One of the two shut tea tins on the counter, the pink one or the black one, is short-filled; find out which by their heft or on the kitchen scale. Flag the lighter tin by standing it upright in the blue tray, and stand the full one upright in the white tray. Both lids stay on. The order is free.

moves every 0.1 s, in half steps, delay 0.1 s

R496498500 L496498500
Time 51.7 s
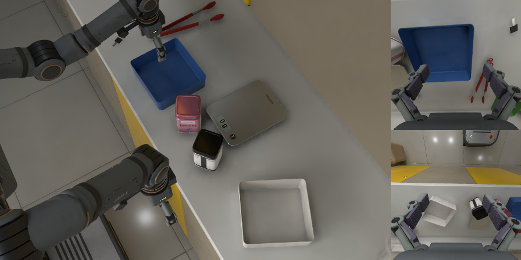C563 R471776342500600500450500587106e425672292 L458813482500600500451500587106e388772443

L492500497500500498500
L483504494503500494500
L464510484506500487500
L441518473511500479500
L414524462513500473500
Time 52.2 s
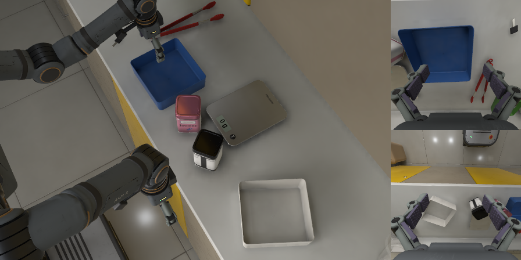C563 R471776342500600500450500587106e425672292 L457813482501600501450500587106e386776442

L391526451516500470500
L376524445516498470500
L368522440516498470500
L366520438515500472500
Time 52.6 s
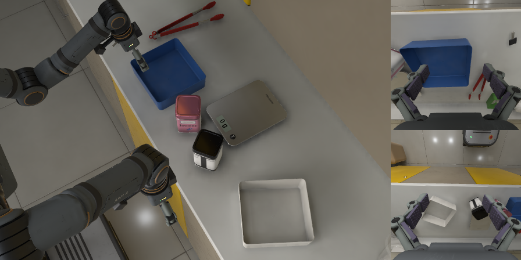C563 R471776342500600500450500587106e425672292 L442817475518598509450501587106e368794433

L367520436515500474500
L369518436515500476500
L371516436513500477500
L386512444512500481500
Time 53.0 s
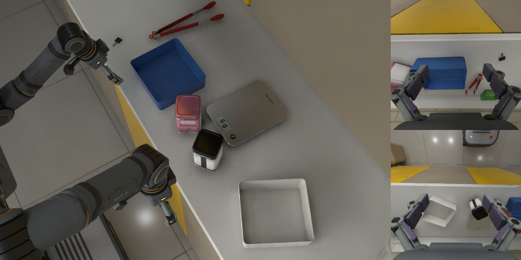C563 R470776342500600500450500587106e425672292 L422820466532593518450501587106e340805423

L409508453510502487500
L439504469
L468502482502502496500
hold
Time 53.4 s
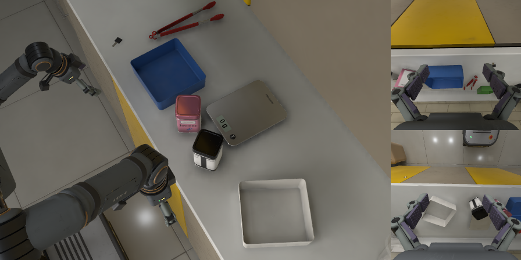C563 R470776342500600500450500587106e425672292 L407822458540589523450500587106e315804417

hold
hold
hold
hold
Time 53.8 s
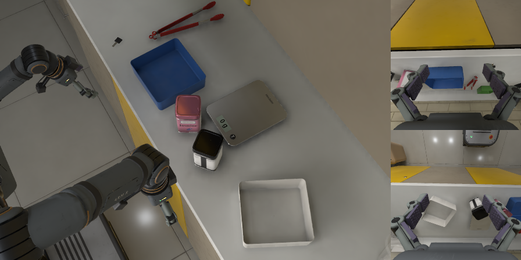C563 R471776342500600500450500587106e425672292 L406822457541588523451500587106e312803417

hold
hold
L496498500
hold
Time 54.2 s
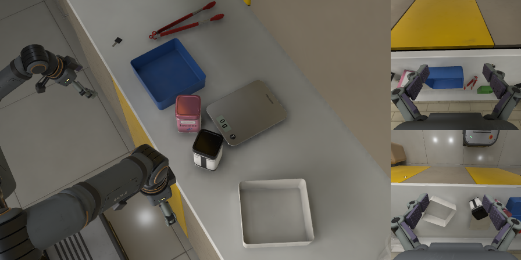C563 R470776342500600500450500587106e425672292 L406822457541588523451500587106e312803417

L494498499
hold
hold
hold
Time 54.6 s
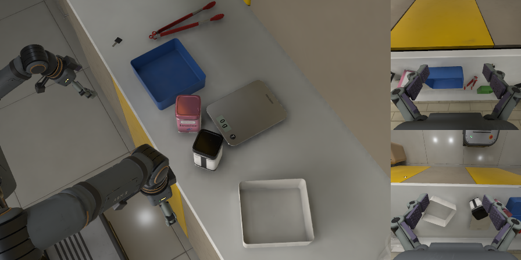C563 R470776342500600500450500587106e425672292 L405822457541588523451500587106e312803417

hold
R502498500500500498500
R520498504503498490500
R549496514509498475500
R583490528515494457500
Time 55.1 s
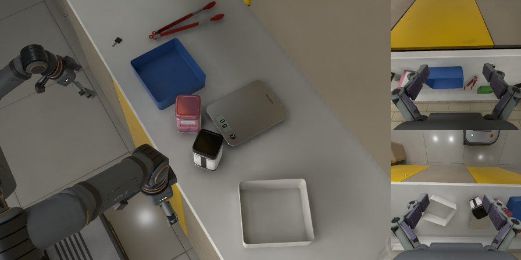C563 R472776342502600501450500587106e425672292 L405822457541588523451500587106e312803417

R613480546525490443500
R635460570536482430500
R636438594547472425500
R621416619557462424500
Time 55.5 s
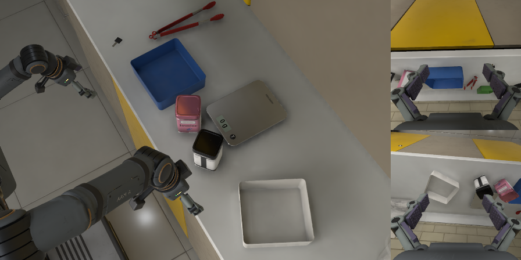C563 R489773350530594514446504584106e426673292 L405822457541588523451500587106e312803417

R587400635562450431500
R546394640563440441500
R502398633560434453500
R468410615552432466500
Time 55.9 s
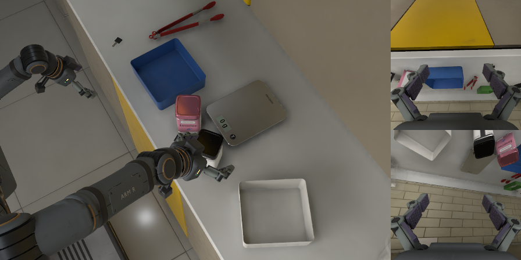C563 R503760369551570551428503569106e428674291 L405822457541588523451500587106e312803417

R449428591541438477500
R444448566530446487500
R453468541519462494500
R469482523512476497500
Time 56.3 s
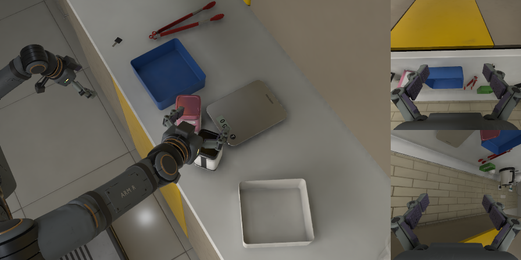C563 R497749383538550577410501544106e428676289 L405822457541588523451500587106e311803417

hold
hold
hold
hold
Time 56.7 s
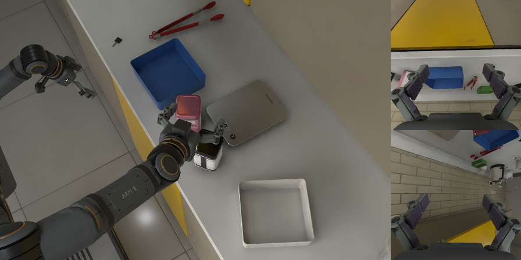C563 R495748385533547582407500537106e429677288 L405822457541588523451500587106e311803417

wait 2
R494496497
hold
R494494497
hold
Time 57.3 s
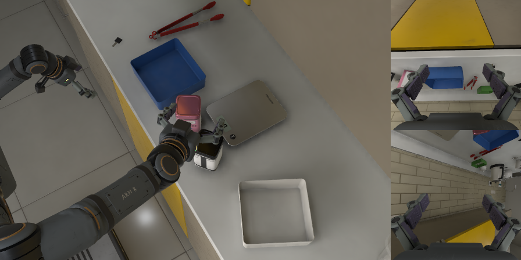C563 R494748385533547582407500537106e429677288 L405822457541588523451500587106e311803417

R496496500
hold
hold
hold
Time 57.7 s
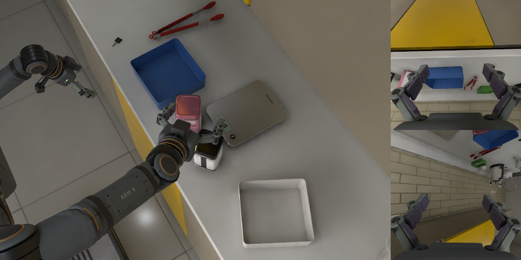C563 R494747385533547582407500537106e429677287 L405822457541588523451500587106e311803417

hold
R500500496
R503500492500502498500
R510502485500506496500
R517506478502508496500
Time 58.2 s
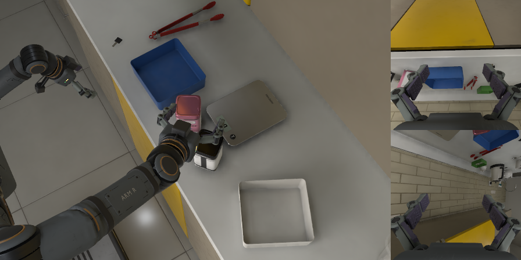C563 R495747385533547582407500537106e429677287 L405822457541588523451500587106e311803417

R522510470502510496500
R529514463503512494500
R531520457501514494500
R534526452501516494500
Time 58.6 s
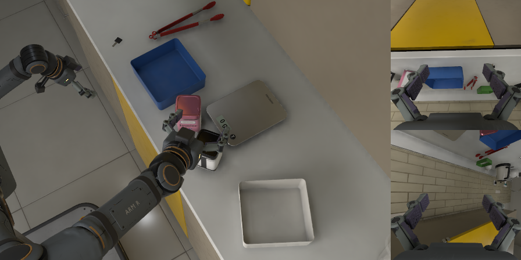C563 R498749381539545581409502542106e431683281 L405822457541588523451500587106e311803417

R534532448499516494500
R537538444499516494500
R535544440497518494500
R533554439496518496500
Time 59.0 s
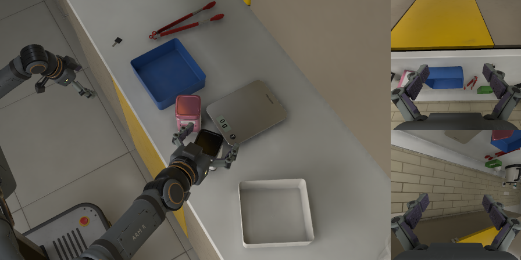C563 R504755373546543577413505549106e433695271 L405822457541588523451500587106e311803417

R525562441494516497500
R518574446494514501500
R510584453491512505500e485656454
R501590460491510507500e481660470 Le504502496
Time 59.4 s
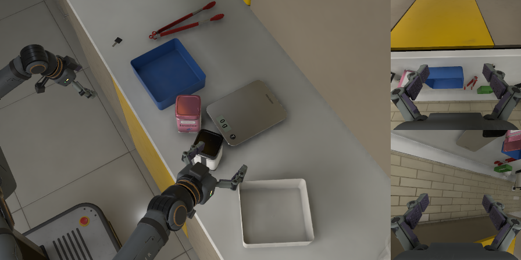C563 R509765364553544572418507556106e433715260 L405822457541588523451500587106e311803418

R493594471491508507500e474670481
R488596480491506507500e466674496
R485596490493504507500
R484592500493502505500
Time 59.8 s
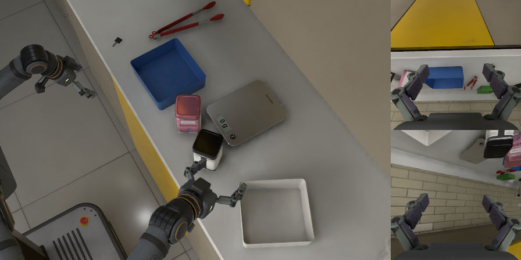C563 R509779359555549568420507560106e429740256 L405822457541588523451500587106e312803417

R482586512493500505500 L498500502
R481584522
R478578534495498505500
R475576543495496505500
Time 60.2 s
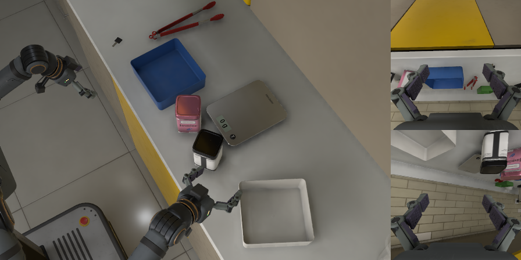C563 R507793361554552566420507559106e423766262 L405822457541588523451500587106e312803417

R470570551495494507500
R465564558497492508500
R463556562497490508500
R460548566499490508500
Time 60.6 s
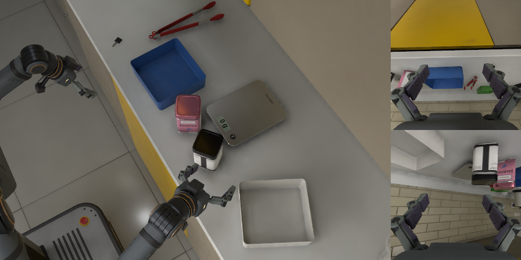C563 R503805368550555567418505557106e416786275 L405822457541588523451500587106e312803417

R458540566499490506500
R460534564499490506500
R461528558499490506500
R466520552499490506500
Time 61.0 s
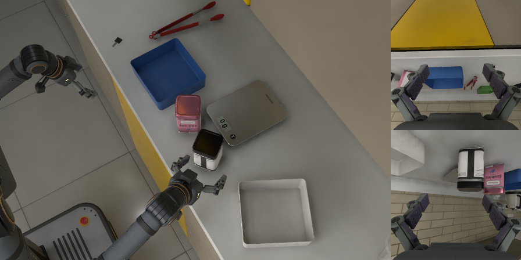C563 R497811379544557569415503552106e410797289 L405822457541588523451500587106e312803417

R471514543499490506500
R478508534
R483506522500494502500
R488502513
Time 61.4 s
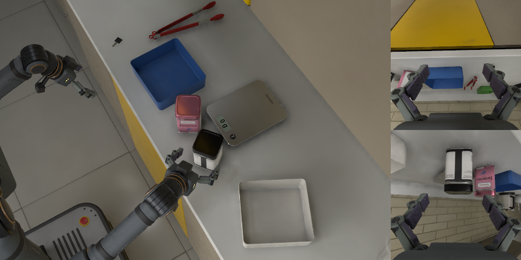C563 R493814385539559571412501548106e407801299 L405822457541588523451500587106e312803417

hold
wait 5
R500498498
hold
hold
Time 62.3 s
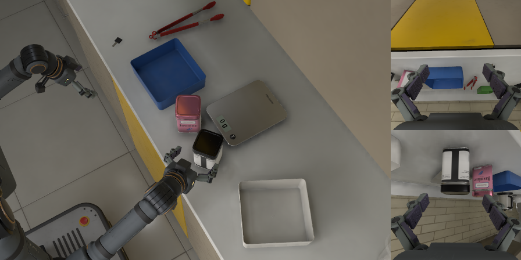C563 R492814386538559571412500547106e406802301 L405822457541588523451500587106e312803417

hold
R498498500
hold
L498502500
Re504506500 L498506500e502508498
Re508512499 L498512500e502514498
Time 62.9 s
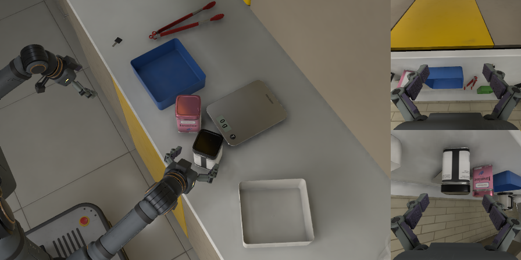C563 R493814386538559571412500547106e406802301 L405822457541588523451500587106e312803417

Re510516499 L498516500e502520498
Re512520497 L498520500e502524500
R498496500e514524498 L498524500e502528500
Re516528498 L498528500e502534500
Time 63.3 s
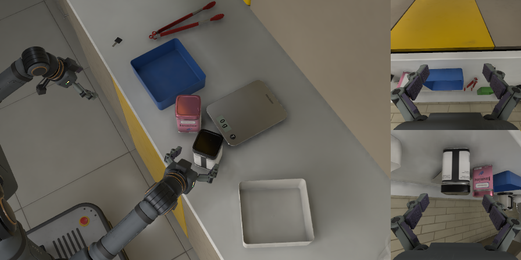C563 R493814386538559571412500547106e407804301 L405825457541588523451500587106e312805417

R498496500e518530498 L498534500e502538500
Re520534498 L498538500e502540500
Re522536499 L498542500e502544498
Re524538499 L498544498e502548498
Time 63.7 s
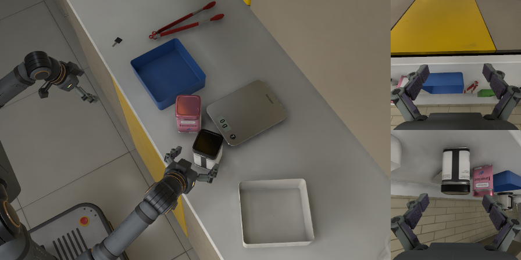C563 R493814386538559571412500547106e409808300 L405831457541588523451500587106e312810417

Re526542499 L498548498e502552498
R498496500e530544500 L498552500e502556500
Re532546500 L498554500e502558500
Re532546500 L498556500e500558500
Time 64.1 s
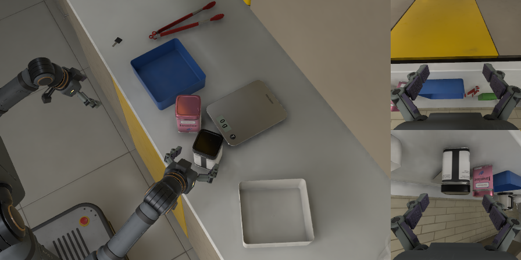C563 R493814386538559571412500547106e413814300 L405839457541588523451500587106e312818417

Re532544502 L498558500e500558498
Re532544504 L498560500e500558496
Re534542504 L496562500e498558496
Re534542506 L496564500e498558496
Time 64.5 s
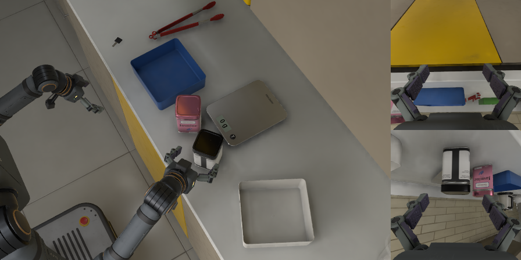C563 R493814386538559571412500547106e418821300 L405847457541588523451500587106e312826417

Re534542506 L498562500e500558496
Re535542508 L498560500e500558496
Re535540510 L498558500e502558498
Re535540512 L498556500e502558500
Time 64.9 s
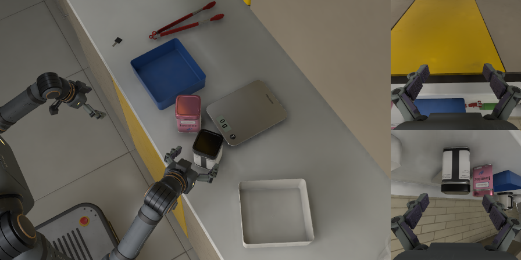C563 R493814386538559571412500547106e423828301 L405858457541588523451500587106e311835416

Re535540512 L498556500e502558500
Re535538514 L498556500e502558500
Re534538516 L498556500e502558500
Re534538518 L498556500e502558498
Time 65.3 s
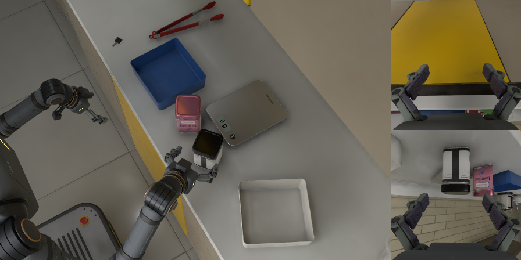C563 R493814386538559571412500547106e428834302 L405866457541588523451500587106e311844416

Re536538520 L498554500e502558500
Re534536520 L498552500e502560500
Re534536522 L498550500e504558502
Re533536524 L498548500e504558502
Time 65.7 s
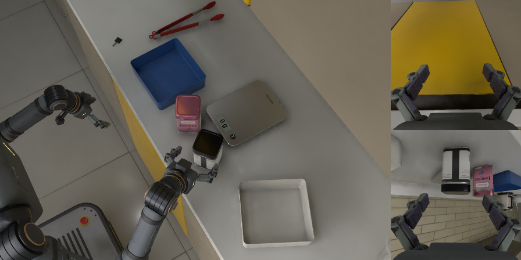C563 R493814386539559571412500547106e433839305 L405875457541588523451500587106e311853416

R498498500e533534524 L498544500e504558504
R498500500e529530524 L498540500e504554504
Re524526521 L498536500e504546502
Re520520518 L498532500e502538500
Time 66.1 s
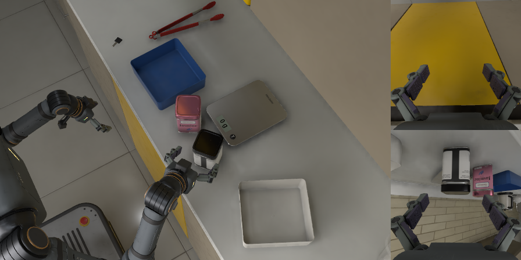C563 R493814386538559571412500547106e438844308 L405882457541588523451500587106e312861417

Re516516516 L498528500e502532500
Re514514514 L498524500e502526500
L498520500e502522500
L498516500e502516500
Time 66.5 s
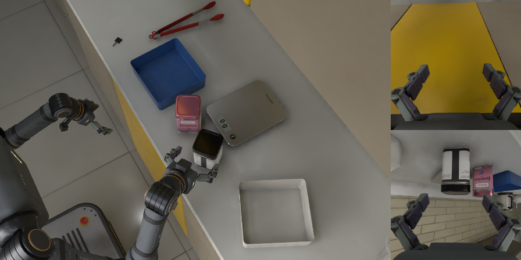C563 R493814386538559571412500547106e441847311 L405887457541588523451500587106e312867417

Le502512498
L498506500
hold
hold
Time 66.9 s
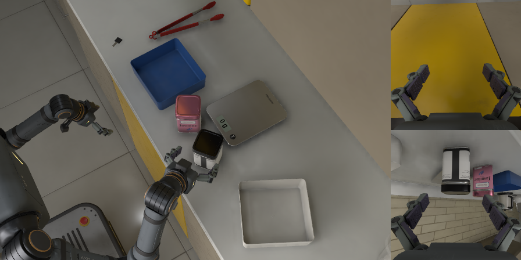C563 R493814387538559571412500547106e442848312 L405888457541588523451500587106e312869417

hold
R498502500502500500497
R505512507502498500500
R512528518506496499500
R522554537513490495500
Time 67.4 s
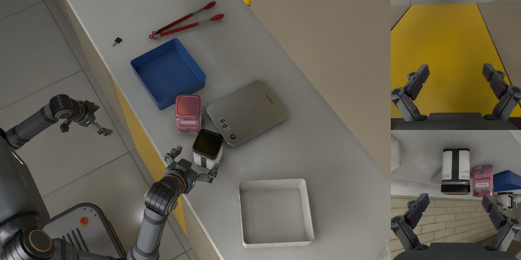C563 R493815387538559571412500547103e442848312 L405888457541588523451500587106e311869417

R528576554517486492500
R529584562519486490500
R527580562519488490500
R520564551513492493500
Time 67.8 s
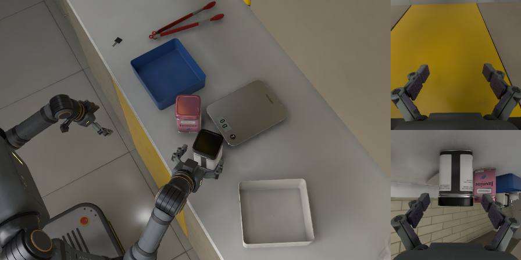C563 R496822392536554577410499543103e436854313 L405888457541588523451500587106e311869417

R514546538
R507526523
hold
hold
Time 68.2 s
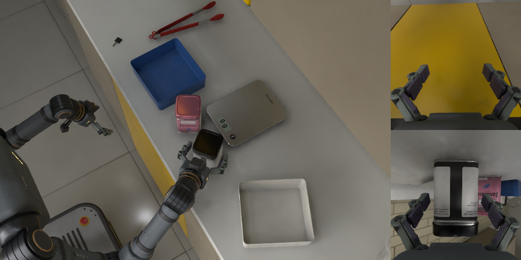C563 R500833401533547582408499538103e430859318 L405888457541588523451500587106e311869417

R500500500500500500460
R498498498500500500460
R498498500500500500460
hold
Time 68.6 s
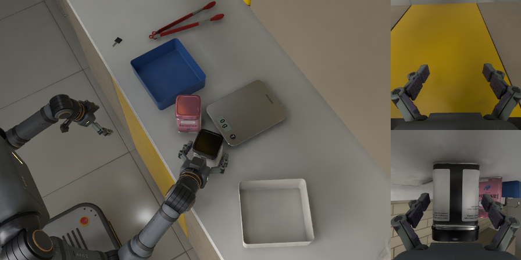C563 R500834401533547582408499538103e430859319 L405889457541588523451500587106e311869417

R498498500500500500462
hold
hold
hold
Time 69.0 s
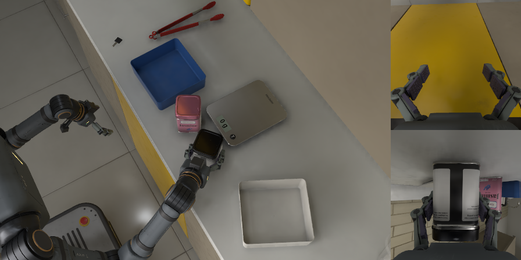C563 R500834401534547582408500538073e430859319 L405889457541588523451500587106e311869417

R498496498
R498488498
R500476500
R504458502
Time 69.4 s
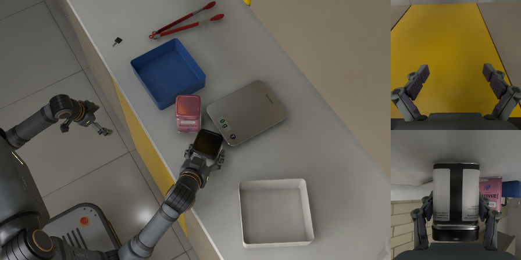C563 R500834401533547582408499538073e430859319 L405889457541588523451500587106e311869417

R507448509
R511448511502502498500
R513458514
R511472511
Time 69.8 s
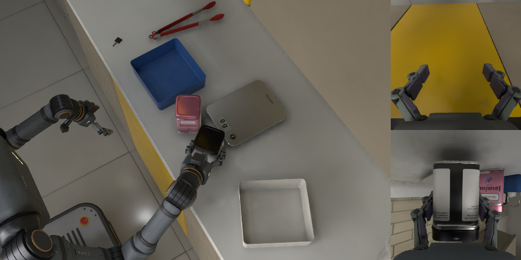C563 R501827402533547582408499538073e434856322 L405889457541588523451500587106e311869417

R505484507
R500492502500502500500
hold
hold
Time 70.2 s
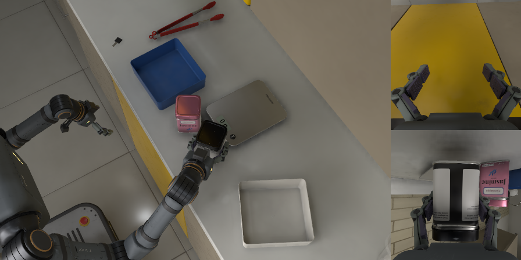C563 R503824404534547582408499539073e435855325 L405889457541588523451500587106e311869417

R498496498
R500496500
R511492509
R525488523500504498500
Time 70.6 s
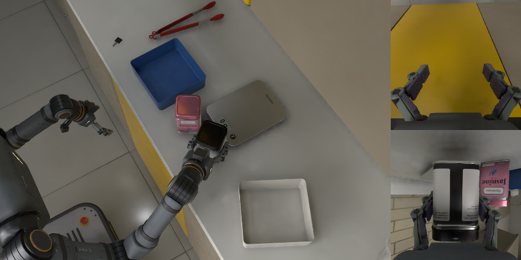C563 R503824404535547581408499540073e435855325 L405889457541588523451500587106e311869417

R547482546500508498500
R569478566500512500500
R583478582500514500500
R592478593500516500500
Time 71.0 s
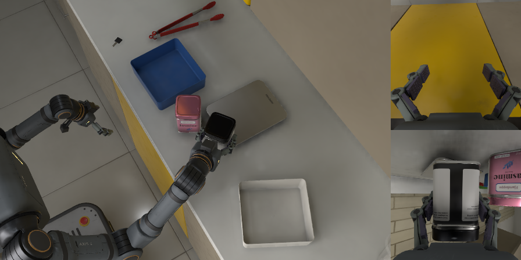C563 R511822411537547580410499543073e437851333 L405889457541588523451500587106e311869417

R595480598500518498500
R597480598500520498500
R597484598500522498500
R597488598500522498500
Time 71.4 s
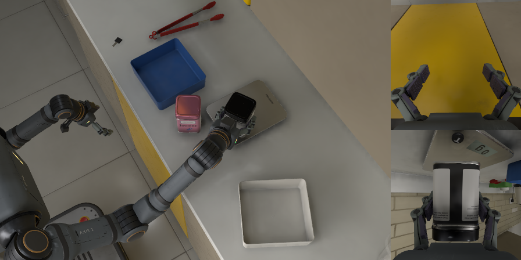C563 R526820426544547576414499551073e441840347 L405889457541588523451500587106e311869417

R592496595500524498500
R584504586500522498500
R566516570500522498500
R548524552500518498500
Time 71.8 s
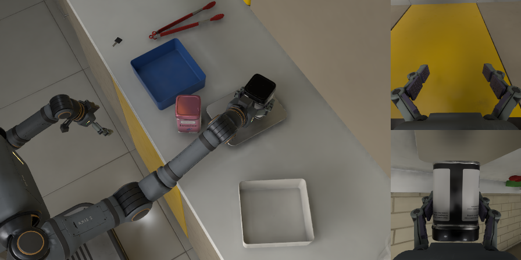C563 R541820441553547571420499560073e446822357 L405889457541588523451500587106e311869417

R527534529
R512538516500508498500
R504536502
R500530498500502500530
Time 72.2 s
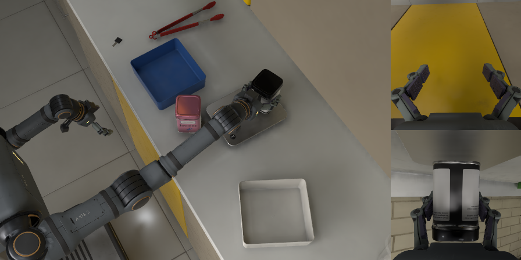C563 R546826447557547567424500565073e447810361 L405889457541588523451500587106e311868417

R498518496
R496508496
hold
hold
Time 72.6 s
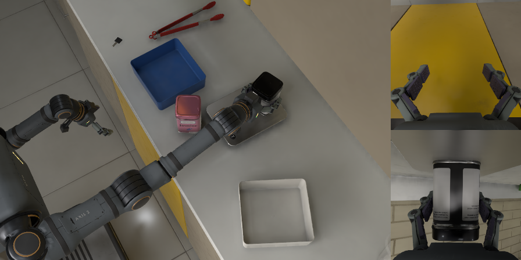C563 R546829447558547567424500566083e447810361 L405889457541588523451500587106e311868417

R496500498
hold
hold
hold
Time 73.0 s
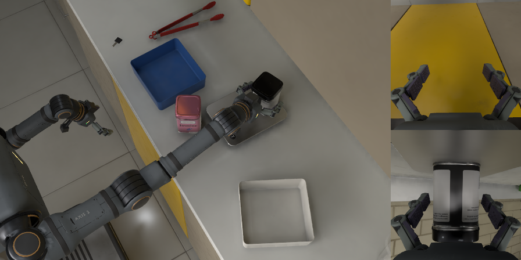C563 R546829447558547567425500566103e447810361 L405889457541588523451500587106e311868417

hold
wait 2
R495496493
hold
hold
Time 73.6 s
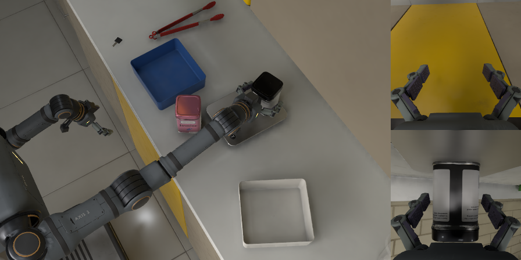C563 R546829447558547567424500566103e447810361 L405889457541588523451500587106e311868417

hold
hold
hold
R493494493
R486488486
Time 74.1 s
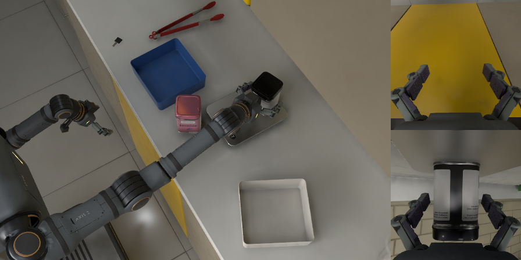C563 R546829446558547567424500566103e447811361 L405889457541588523451500587106e311868417

R473478471
R459468455502498500500
R439458436502496502500
R420452424504490504500
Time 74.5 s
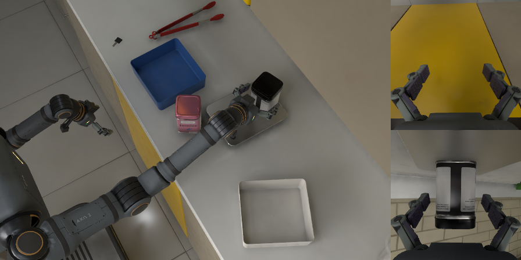C563 R542826442558547567424499565103e445819360 L405889457541588523451500587106e311868417

R403446420505482507500
R392444421505472509500
R386442428507462509500
R383442434507456509500
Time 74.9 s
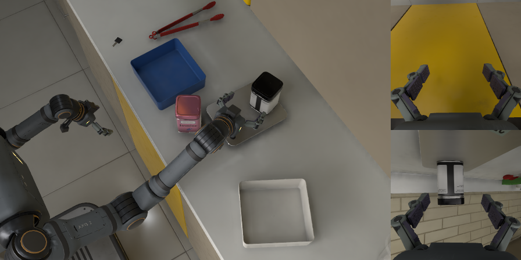C563 R530819432552547572420496560103e441834354 L405889457541588523451500587106e311868417

R378450441505452509500
R376462445503450506500
R373478451500448502500
R374492455498448496500
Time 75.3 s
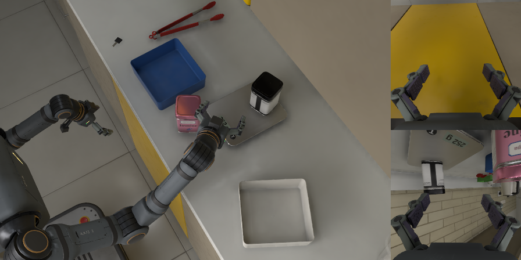C563 R513812422533546583409491541103e442840346 L405889457541588523451500587106e311868417

R376508461497450492500
R381520470497454488500
R400524480497462488500
R423524487497470490500
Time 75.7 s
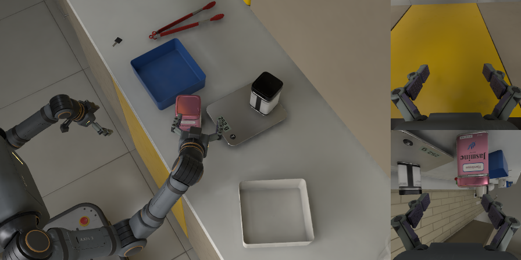C563 R492812416511546588401496515103e440846338 L405889457541588523451500587106e311869417

R452516494499480494500
R474508497
hold
hold
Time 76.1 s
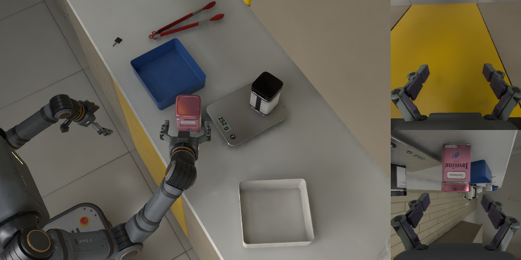C563 R484815415504547588400499504103e437850336 L405889457541588523451500587106e311869417

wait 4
R500498500
hold
hold
R500498500
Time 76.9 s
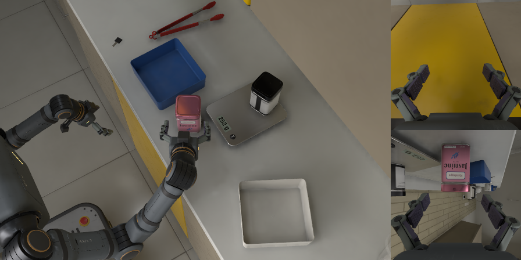C563 R484815415503547588400499504103e437850336 L405889457541588523451500587106e311869417

hold
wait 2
R503510512500496498500
R507524527500490498500
R506548551500480500500
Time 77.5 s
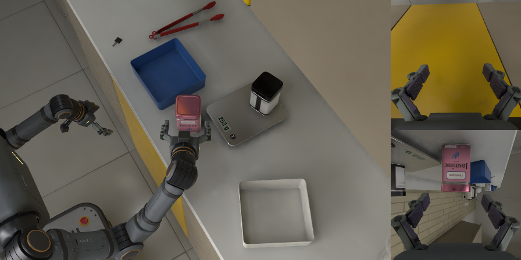C563 R485816415503547588400499503103e437850337 L405889457541588523451500587106e311869417

R504568569500470500500
R495578578500466500500
R489576575500468500500
R487560561
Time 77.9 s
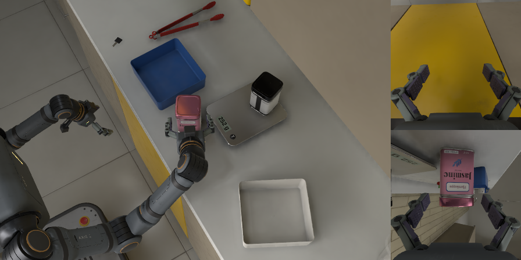C563 R486825424491547588400499490103e436849343 L405889457541588523451500587106e311869417

R489544545
R491524525
R495512511
hold
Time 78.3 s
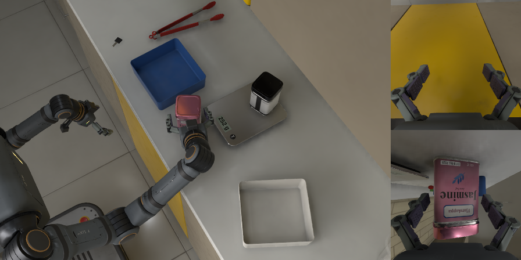C563 R484832432483547587402499481103e434848348 L405889457541588523451500587106e311869417

R498500500500500500460
R498498498500500500460
R498498498500500500460
R498498498500500500460
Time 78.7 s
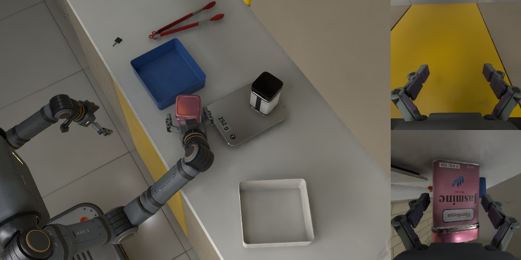C563 R484834433483547587402499481100e433848348 L405889457541588523451500587106e311869417

hold
R498498498
hold
hold
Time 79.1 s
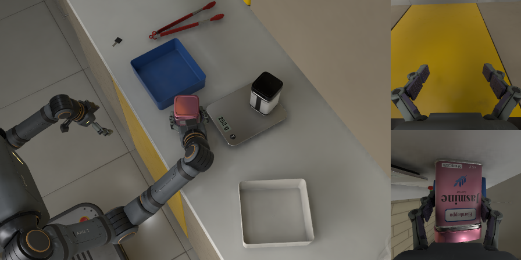C563 R484833433483547587402499481077e433848348 L405889457541588523451500587106e311869417

R498496498
R498488498
R500476498
R506458497500504500500
R515448496502508498500
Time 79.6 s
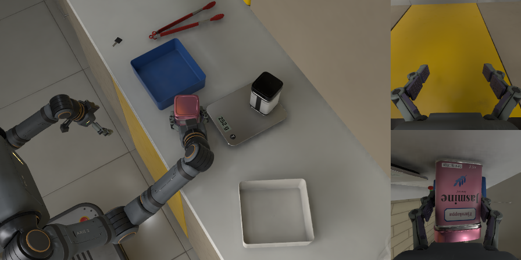C563 R484833433483547587402499481076e433848348 L405889457541588523451500587106e311869417

R519448494502510498500
R521460494502512498500
R515474496
R508486497500506500500
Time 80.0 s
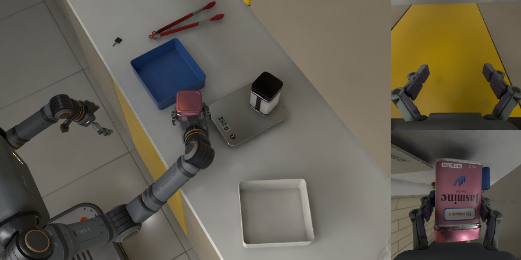C563 R487826433487547588401500486076e436845349 L405889457541588523451500587106e311869417

hold
hold
hold
R513494493500506500500
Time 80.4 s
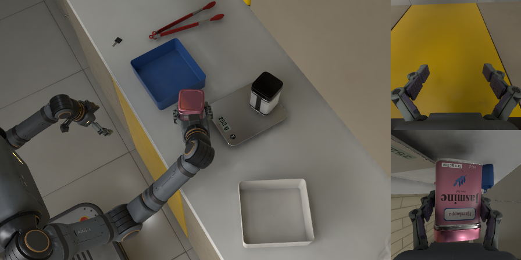C563 R488824432489547588401500488076e437844349 L405889457541588523451500587106e311869417

R532490488500512500500
R563488479500524500500
R590490474500534500500
R612494471500542500500
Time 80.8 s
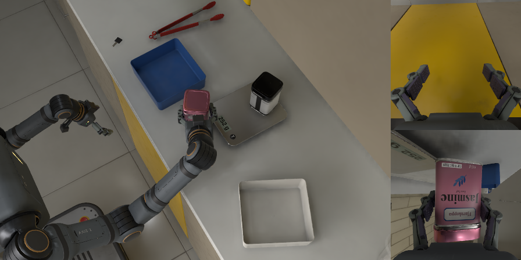C563 R493823431495547588400499495076e438844348 L405889457541588523451500587106e311869417

R624498470500548500500
R630498475500550500500
R629496483500548498500
R617500496500540498500
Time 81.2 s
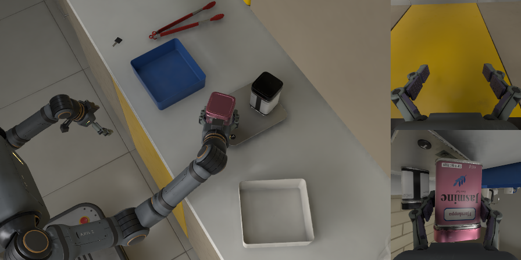C563 R512823427516547587402499519076e442840345 L405889457541588523451500587106e311869417

R598506507500532498500
R569518510500522498500
R541528509
R518530504
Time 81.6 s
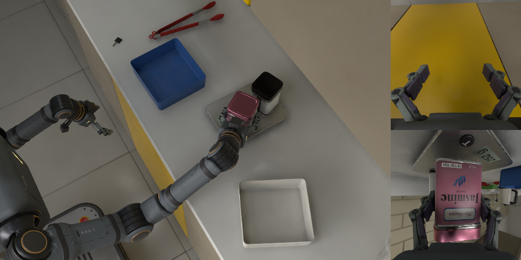C563 R527825428530547583406499534076e446834346 L405889457541588523451500587106e311869417

R506526503500504500511
R500518500500502500500
hold
hold
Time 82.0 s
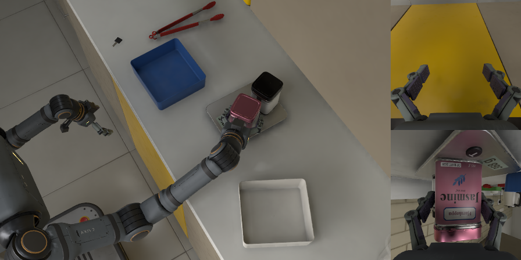C563 R529829429532547582407499536087e445835346 L405889457541588523451500587106e311868417

hold
hold
hold
R496496498500516500500
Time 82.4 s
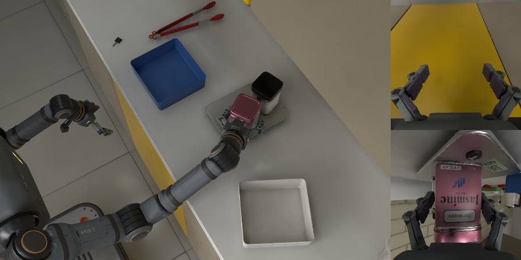C563 R529829429532547582407500536087e445835346 L405889457541588523451500587106e311869417

R495496493500530500473
R495496493500530500500
hold
hold
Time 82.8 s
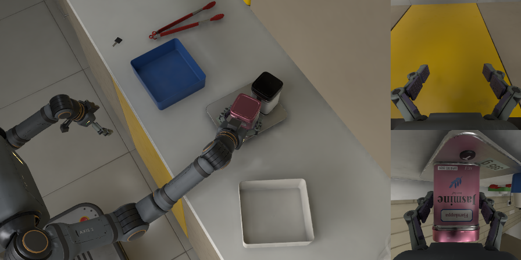C563 R529829428541547578412500547081e442839348 L405889457541588523451500587106e311869417

hold
R498498498500502500500
R498496500
R498488500
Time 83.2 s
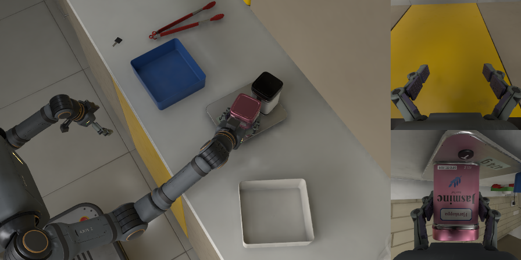C563 R529829428543547577413500549073e441840348 L405889457541588523451500587106e311869417

R496476500
R492460503500496500500
R485448506500494500500
R481450510500490500500
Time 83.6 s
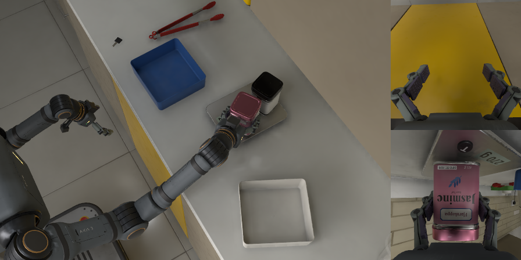C563 R528827428543547577413499549073e441839349 L405889457541588523451500587106e311869417

R479458512500490500500
R483474508
hold
R494492501502498498500
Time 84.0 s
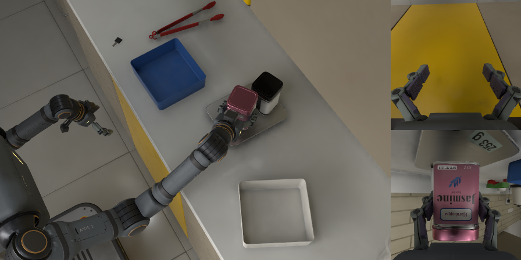C563 R526820430539548579411499545073e443836350 L405889457541588523451500587106e311869417

hold
R496496498
hold
hold
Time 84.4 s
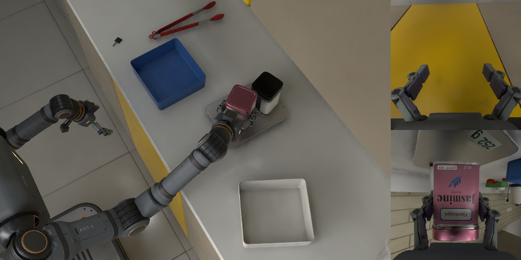C563 R525820430539547579410500544073e443836350 L405889457541588523451500587106e311869417

R485492504500494500500
R468490512500488500500
R440482527500476500500
R419478541500466500500
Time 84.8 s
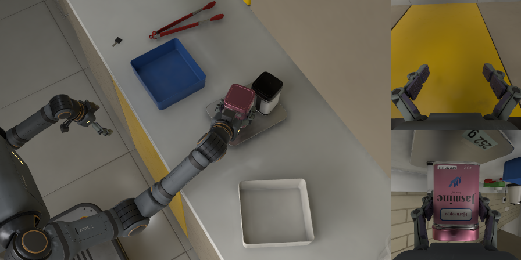C563 R523819431537547581409500542073e443836350 L405889457541588523451500587106e311869417

R405474553500456500500
R400472563500452500500
R399472569500450500500
R401472573500448500500
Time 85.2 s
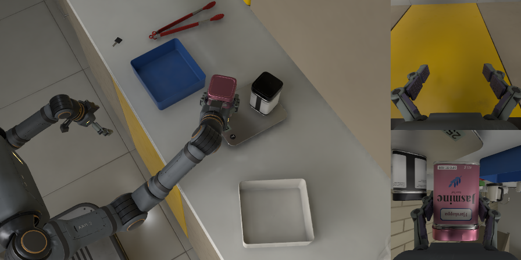C563 R509816439519547586402500521073e441835354 L405889457541588523451500587106e311869417

R403474575500448500500
R404476577500448500500
R406480578502450500500
R406484578502450500500
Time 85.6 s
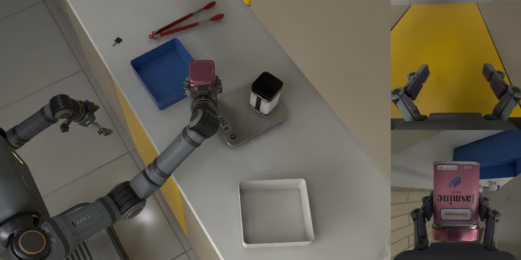C563 R495813451495547588400500494073e440829360 L405889457541588523451500587106e311869417

R406494578502450500500
R409504574502450500500
R414524564502454500500
R423544553500456500500
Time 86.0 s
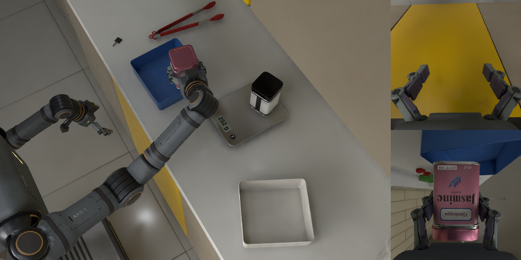C563 R481812464471546584405500468073e440819367 L405889457541588523451500587106e311869417

R437572535500464500500
R453590521500470500500
R471588507
R484574498500490500500
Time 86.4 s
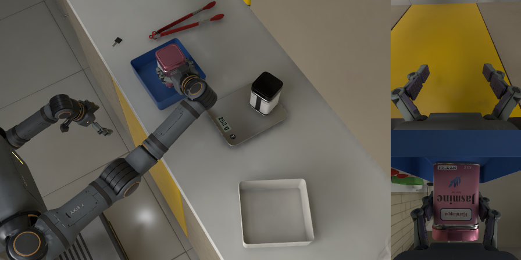C563 R471823470455546577414500450073e439811370 L405889458541588523451500587106e311869417

R493552495
R495536495500498498530
hold
hold
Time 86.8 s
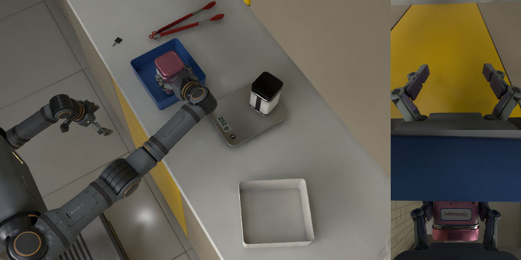C563 R470832470453546575415500447074e439811370 L405889457541588523451500587106e311868417

R498502496
hold
hold
hold
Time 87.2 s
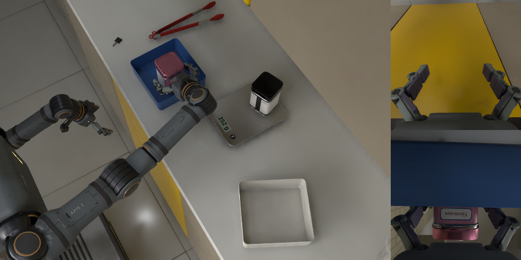C563 R470833470453546575415500447103e439811370 L405889457541588523451500587106e311868417

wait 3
R497496494
hold
hold
R497498494
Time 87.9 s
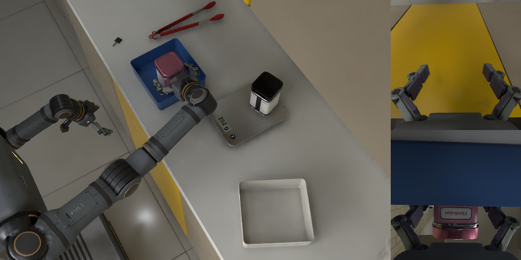C563 R470833470453547575415500447103e439812370 L405889457541588523451500587106e311869417

hold
hold
R496498496
R499496494
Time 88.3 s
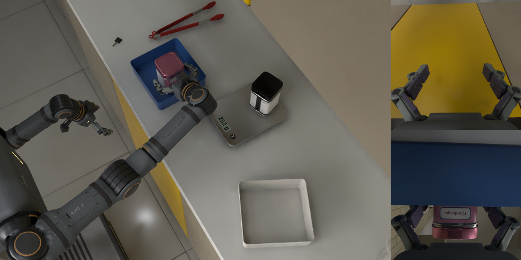C563 R470833470453547575415500447103e439813370 L405889457541588523451500587106e311869417

R506490483
R516480468
R533464441500502500500
R548450419498506500500
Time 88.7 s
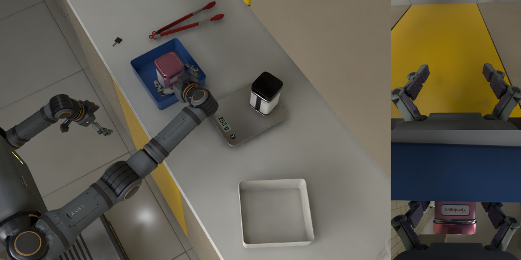C563 R472831468453547575415500447103e439814370 L405889458541588523451500587106e311869417

R565446409496518498500
R575446410496528498500
R579456425496540498500
R580462439498546498500
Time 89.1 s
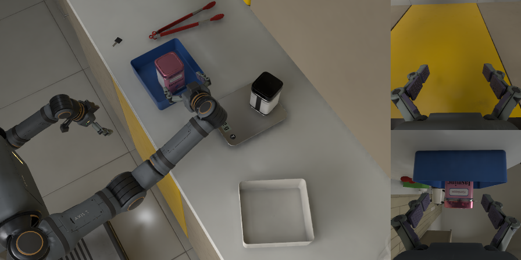C563 R482824455461548578410500455103e442820364 L405889457541588523451500587106e311868417

R578470451498550500500
R577472459498550500500
R575476462498550500500
R574476466500550498500
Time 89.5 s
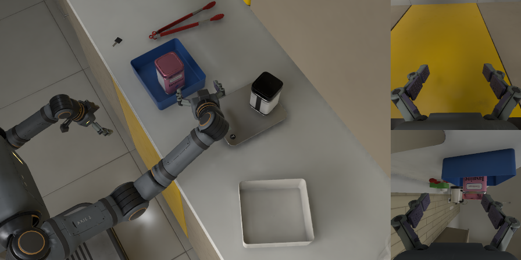C563 R494819447483550585402500480103e443826359 L405889457541588523451500587106e311868417

R574478466500552498500
R574478468500552498500
R574480468500552498500
R574480468502552498500
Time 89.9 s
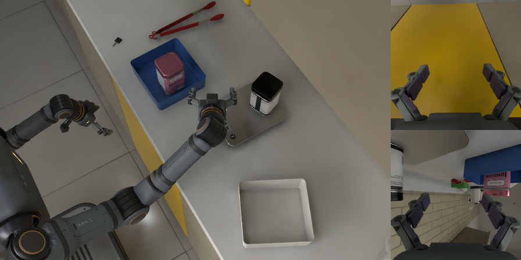C563 R504816443503550586400501504103e443829356 L405889457541588523451500587106e311869417

R574480468502552498500
R574480470502552498500
R574482470504552500500
R576484473504552498500
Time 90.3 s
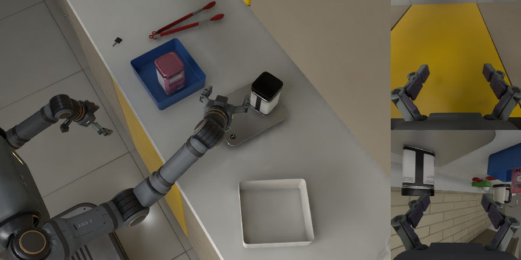C563 R518813438530549582406501534103e443830356 L405889457541588523451500587106e311869417

R576486473504550498500
R573486474504548498500
R561488479504540498500
R546490483502532498500
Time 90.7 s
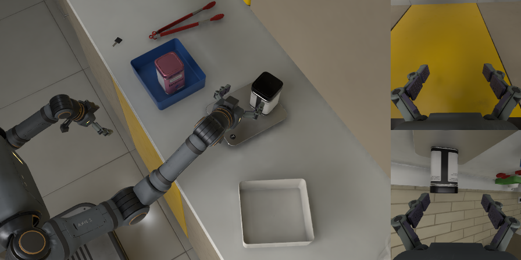C563 R528812435548548574416500554103e443829356 L405889457541588523451500587106e311869417

hold
R513496495
R502498496500504500500
R500498498
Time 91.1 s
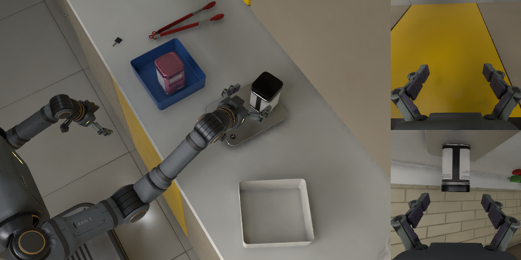C563 R534811433558547567424500565103e443827357 L405889457541588523451500587106e311869417

hold
hold
R505510509
R514524520
R530550538
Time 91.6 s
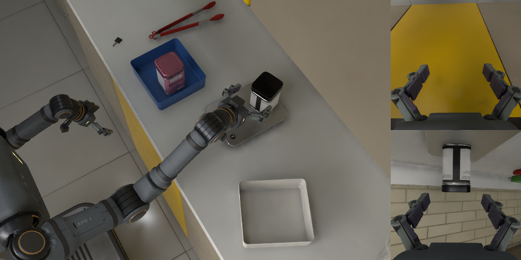C563 R535812433558547567425500566103e443827358 L405889457541588523451500587106e311869417

R542570551
R550580558
R548576556
R537560545
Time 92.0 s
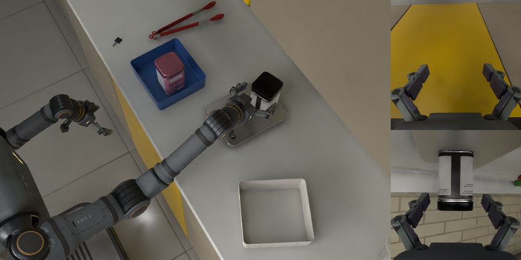C563 R541822441558547567424500565103e444822359 L405889457541588523451500587106e311869417

R525542529
R513522514
hold
R500502498
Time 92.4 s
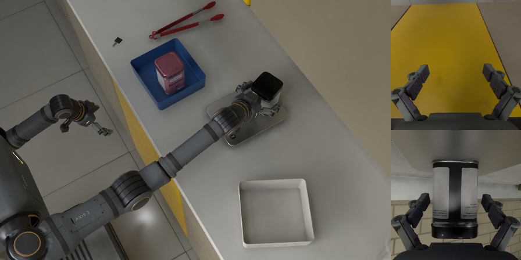C563 R546829447558547567424500566103e447811361 L405889457541588523451500587106e311868417

R498500498500500500460
R498498498500500500460
R496498498500500500460
R496496496500500500460
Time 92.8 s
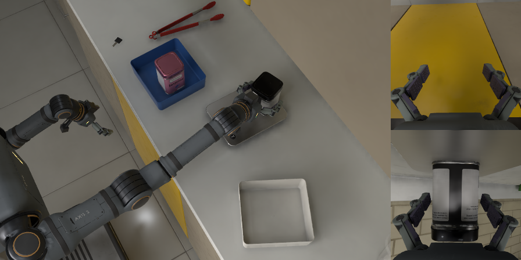C563 R546829447558547567424500566096e447809361 L405889457541588523451500587106e311868417

hold
hold
hold
hold
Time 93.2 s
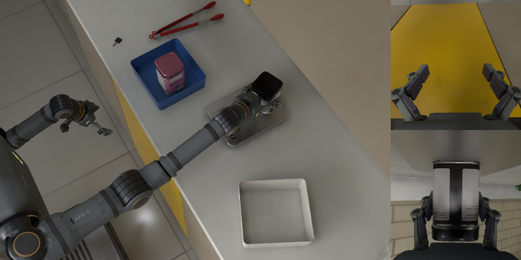C563 R546829447558547567424500566073e447809361 L405889457541588523451500587106e311868417

hold
R496488496
R496476496
R497458492
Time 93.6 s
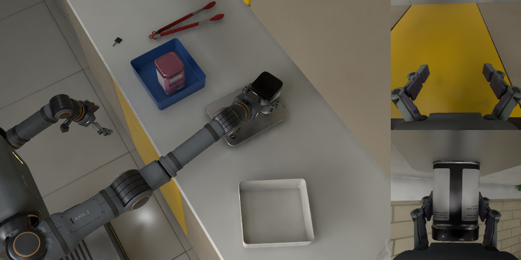C563 R546829447558547567424500566073e447809361 L405889457541588523451500587106e311868417

R498442486502502500500
R498444480
R499454476
R498472482500502500500
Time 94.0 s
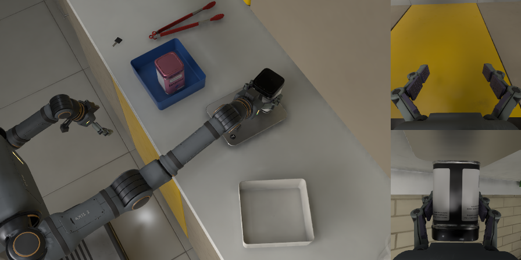C563 R546822445558547566425499566073e447809361 L405889457541588523451500587106e311868417

R497484488
hold
hold
hold
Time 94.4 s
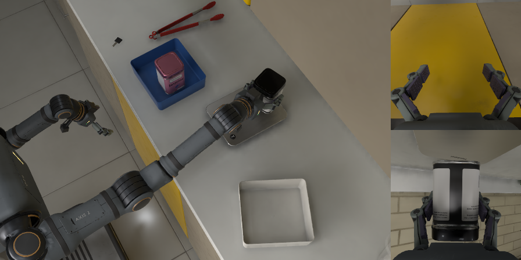C563 R547819444558547566425499567073e448809360 L405889457541588523451500587106e311868417

hold
hold
hold
R496496498
R496496500
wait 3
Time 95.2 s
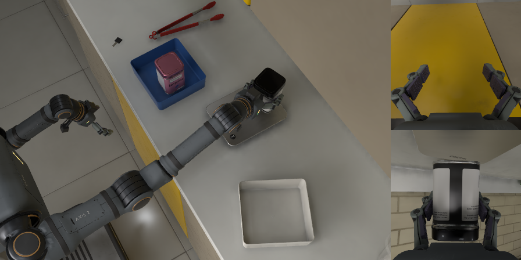C563 R547819444558547566425499567073e448809361 L405889457541588523451500587106e311868417

hold
R498494480500502500500
R499490456500506500500
R501484420500512500500
R501478387500518500500
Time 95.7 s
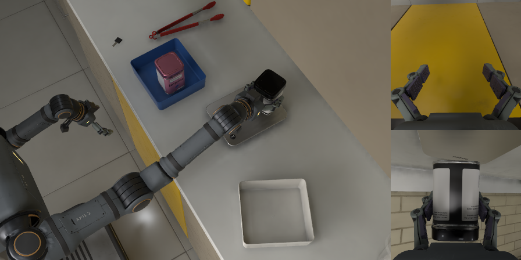C563 R547819441559548565426499568073e448811360 L405889458541588523451500587106e311868417

R502474363500522500500
R499474351500526500500
R496474344500528500500
R492476344500530500500
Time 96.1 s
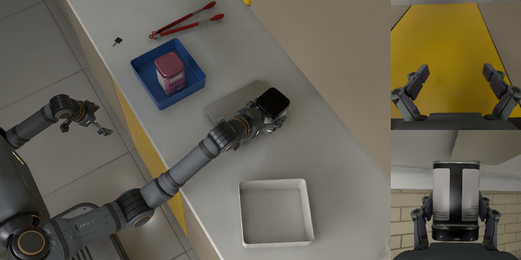C563 R547815421566548558435499576073e447825353 L405889457541588523451500587106e311868417

R490478342500530500500
R490480342500532500500
R488482342500532498500
R488484342500534500500
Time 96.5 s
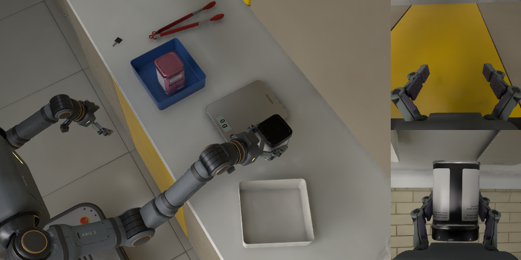C563 R546812398575547547447499585073e447835343 L405889457541588523451500587106e311868417

R486492343498534500500
R484500343498534500500
R483520349498534500500
R482542359500532498500
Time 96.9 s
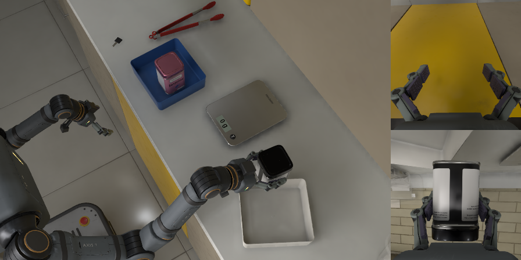C563 R544812374582547533463499593073e447841329 L405889457541588523451500587106e311868417

R484572383500528500500
R485592408500522500500
R487594440498516500500
R490580467
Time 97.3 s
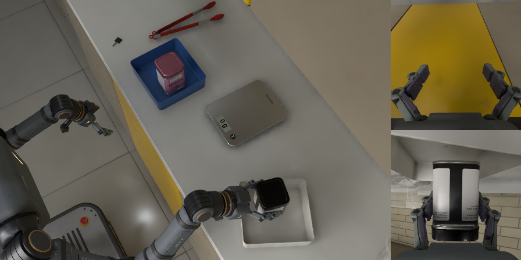C563 R542822356586547521477499597073e443847311 L405888457541588523451500587106e311868418

R494558485
R495540495500502500530
R496522498
hold
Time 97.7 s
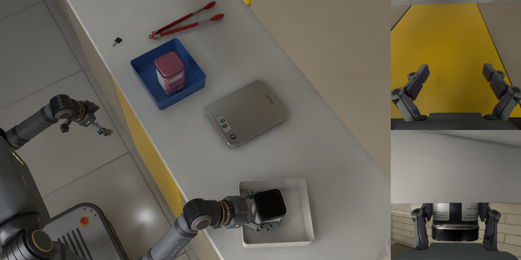C563 R542832353586547518479500598073e438851305 L405889457541588523451500587106e311869417

hold
hold
hold
hold
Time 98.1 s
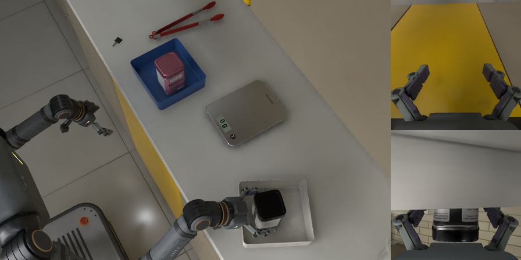C563 R542833353586547518480499598103e437852305 L405889457541588523451500587106e311869417

hold
R498498500
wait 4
R498498502
hold
hold
hold
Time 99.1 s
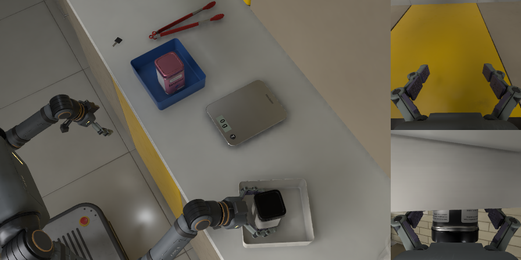C563 R542833353586547518480499598103e437852305 L405889457541588523451500587106e311869417

R488490499
R476480495
R455464491
R435450486
R416436480
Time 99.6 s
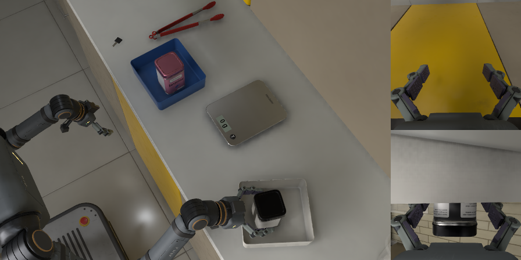C563 R539831353586547518479499598103e437852303 L405889457541588523451500587106e311869417

R404426479
R400426478
R406428481
R423442485
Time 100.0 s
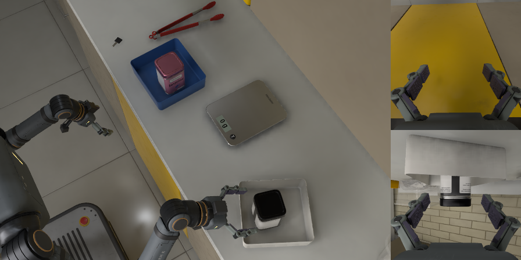C563 R526821350587546518480499598103e436848294 L405889457541588523451500587106e311869417

R443458489
R464474494
R480486496
hold
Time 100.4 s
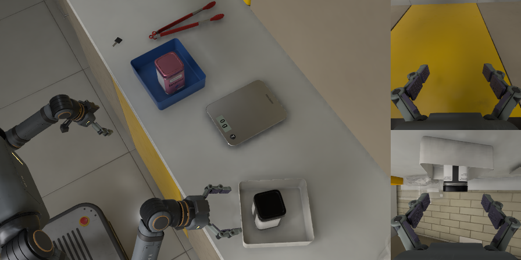C563 R516814348587547518480499598103e438843286 L405889457541588523451500587106e311869417

hold
hold
hold
hold
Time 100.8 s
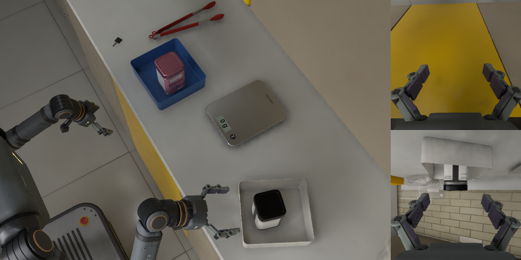C563 R515813348586547518480499598103e438842285 L405889457541588523451500587106e311869417

hold
hold
hold
hold
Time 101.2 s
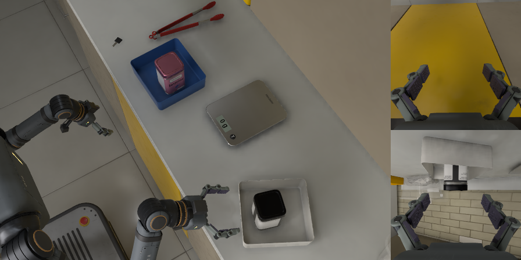C563 R515813348586547518480499598103e438842285 L405889457541588523451500587106e311869417

hold
hold
hold
hold
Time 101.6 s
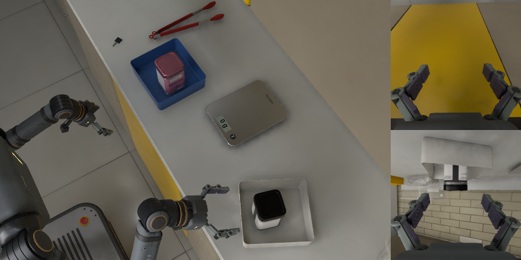C563 R515813348586547518480499598103e438842285 L405889457541588523451500587106e311869417

done
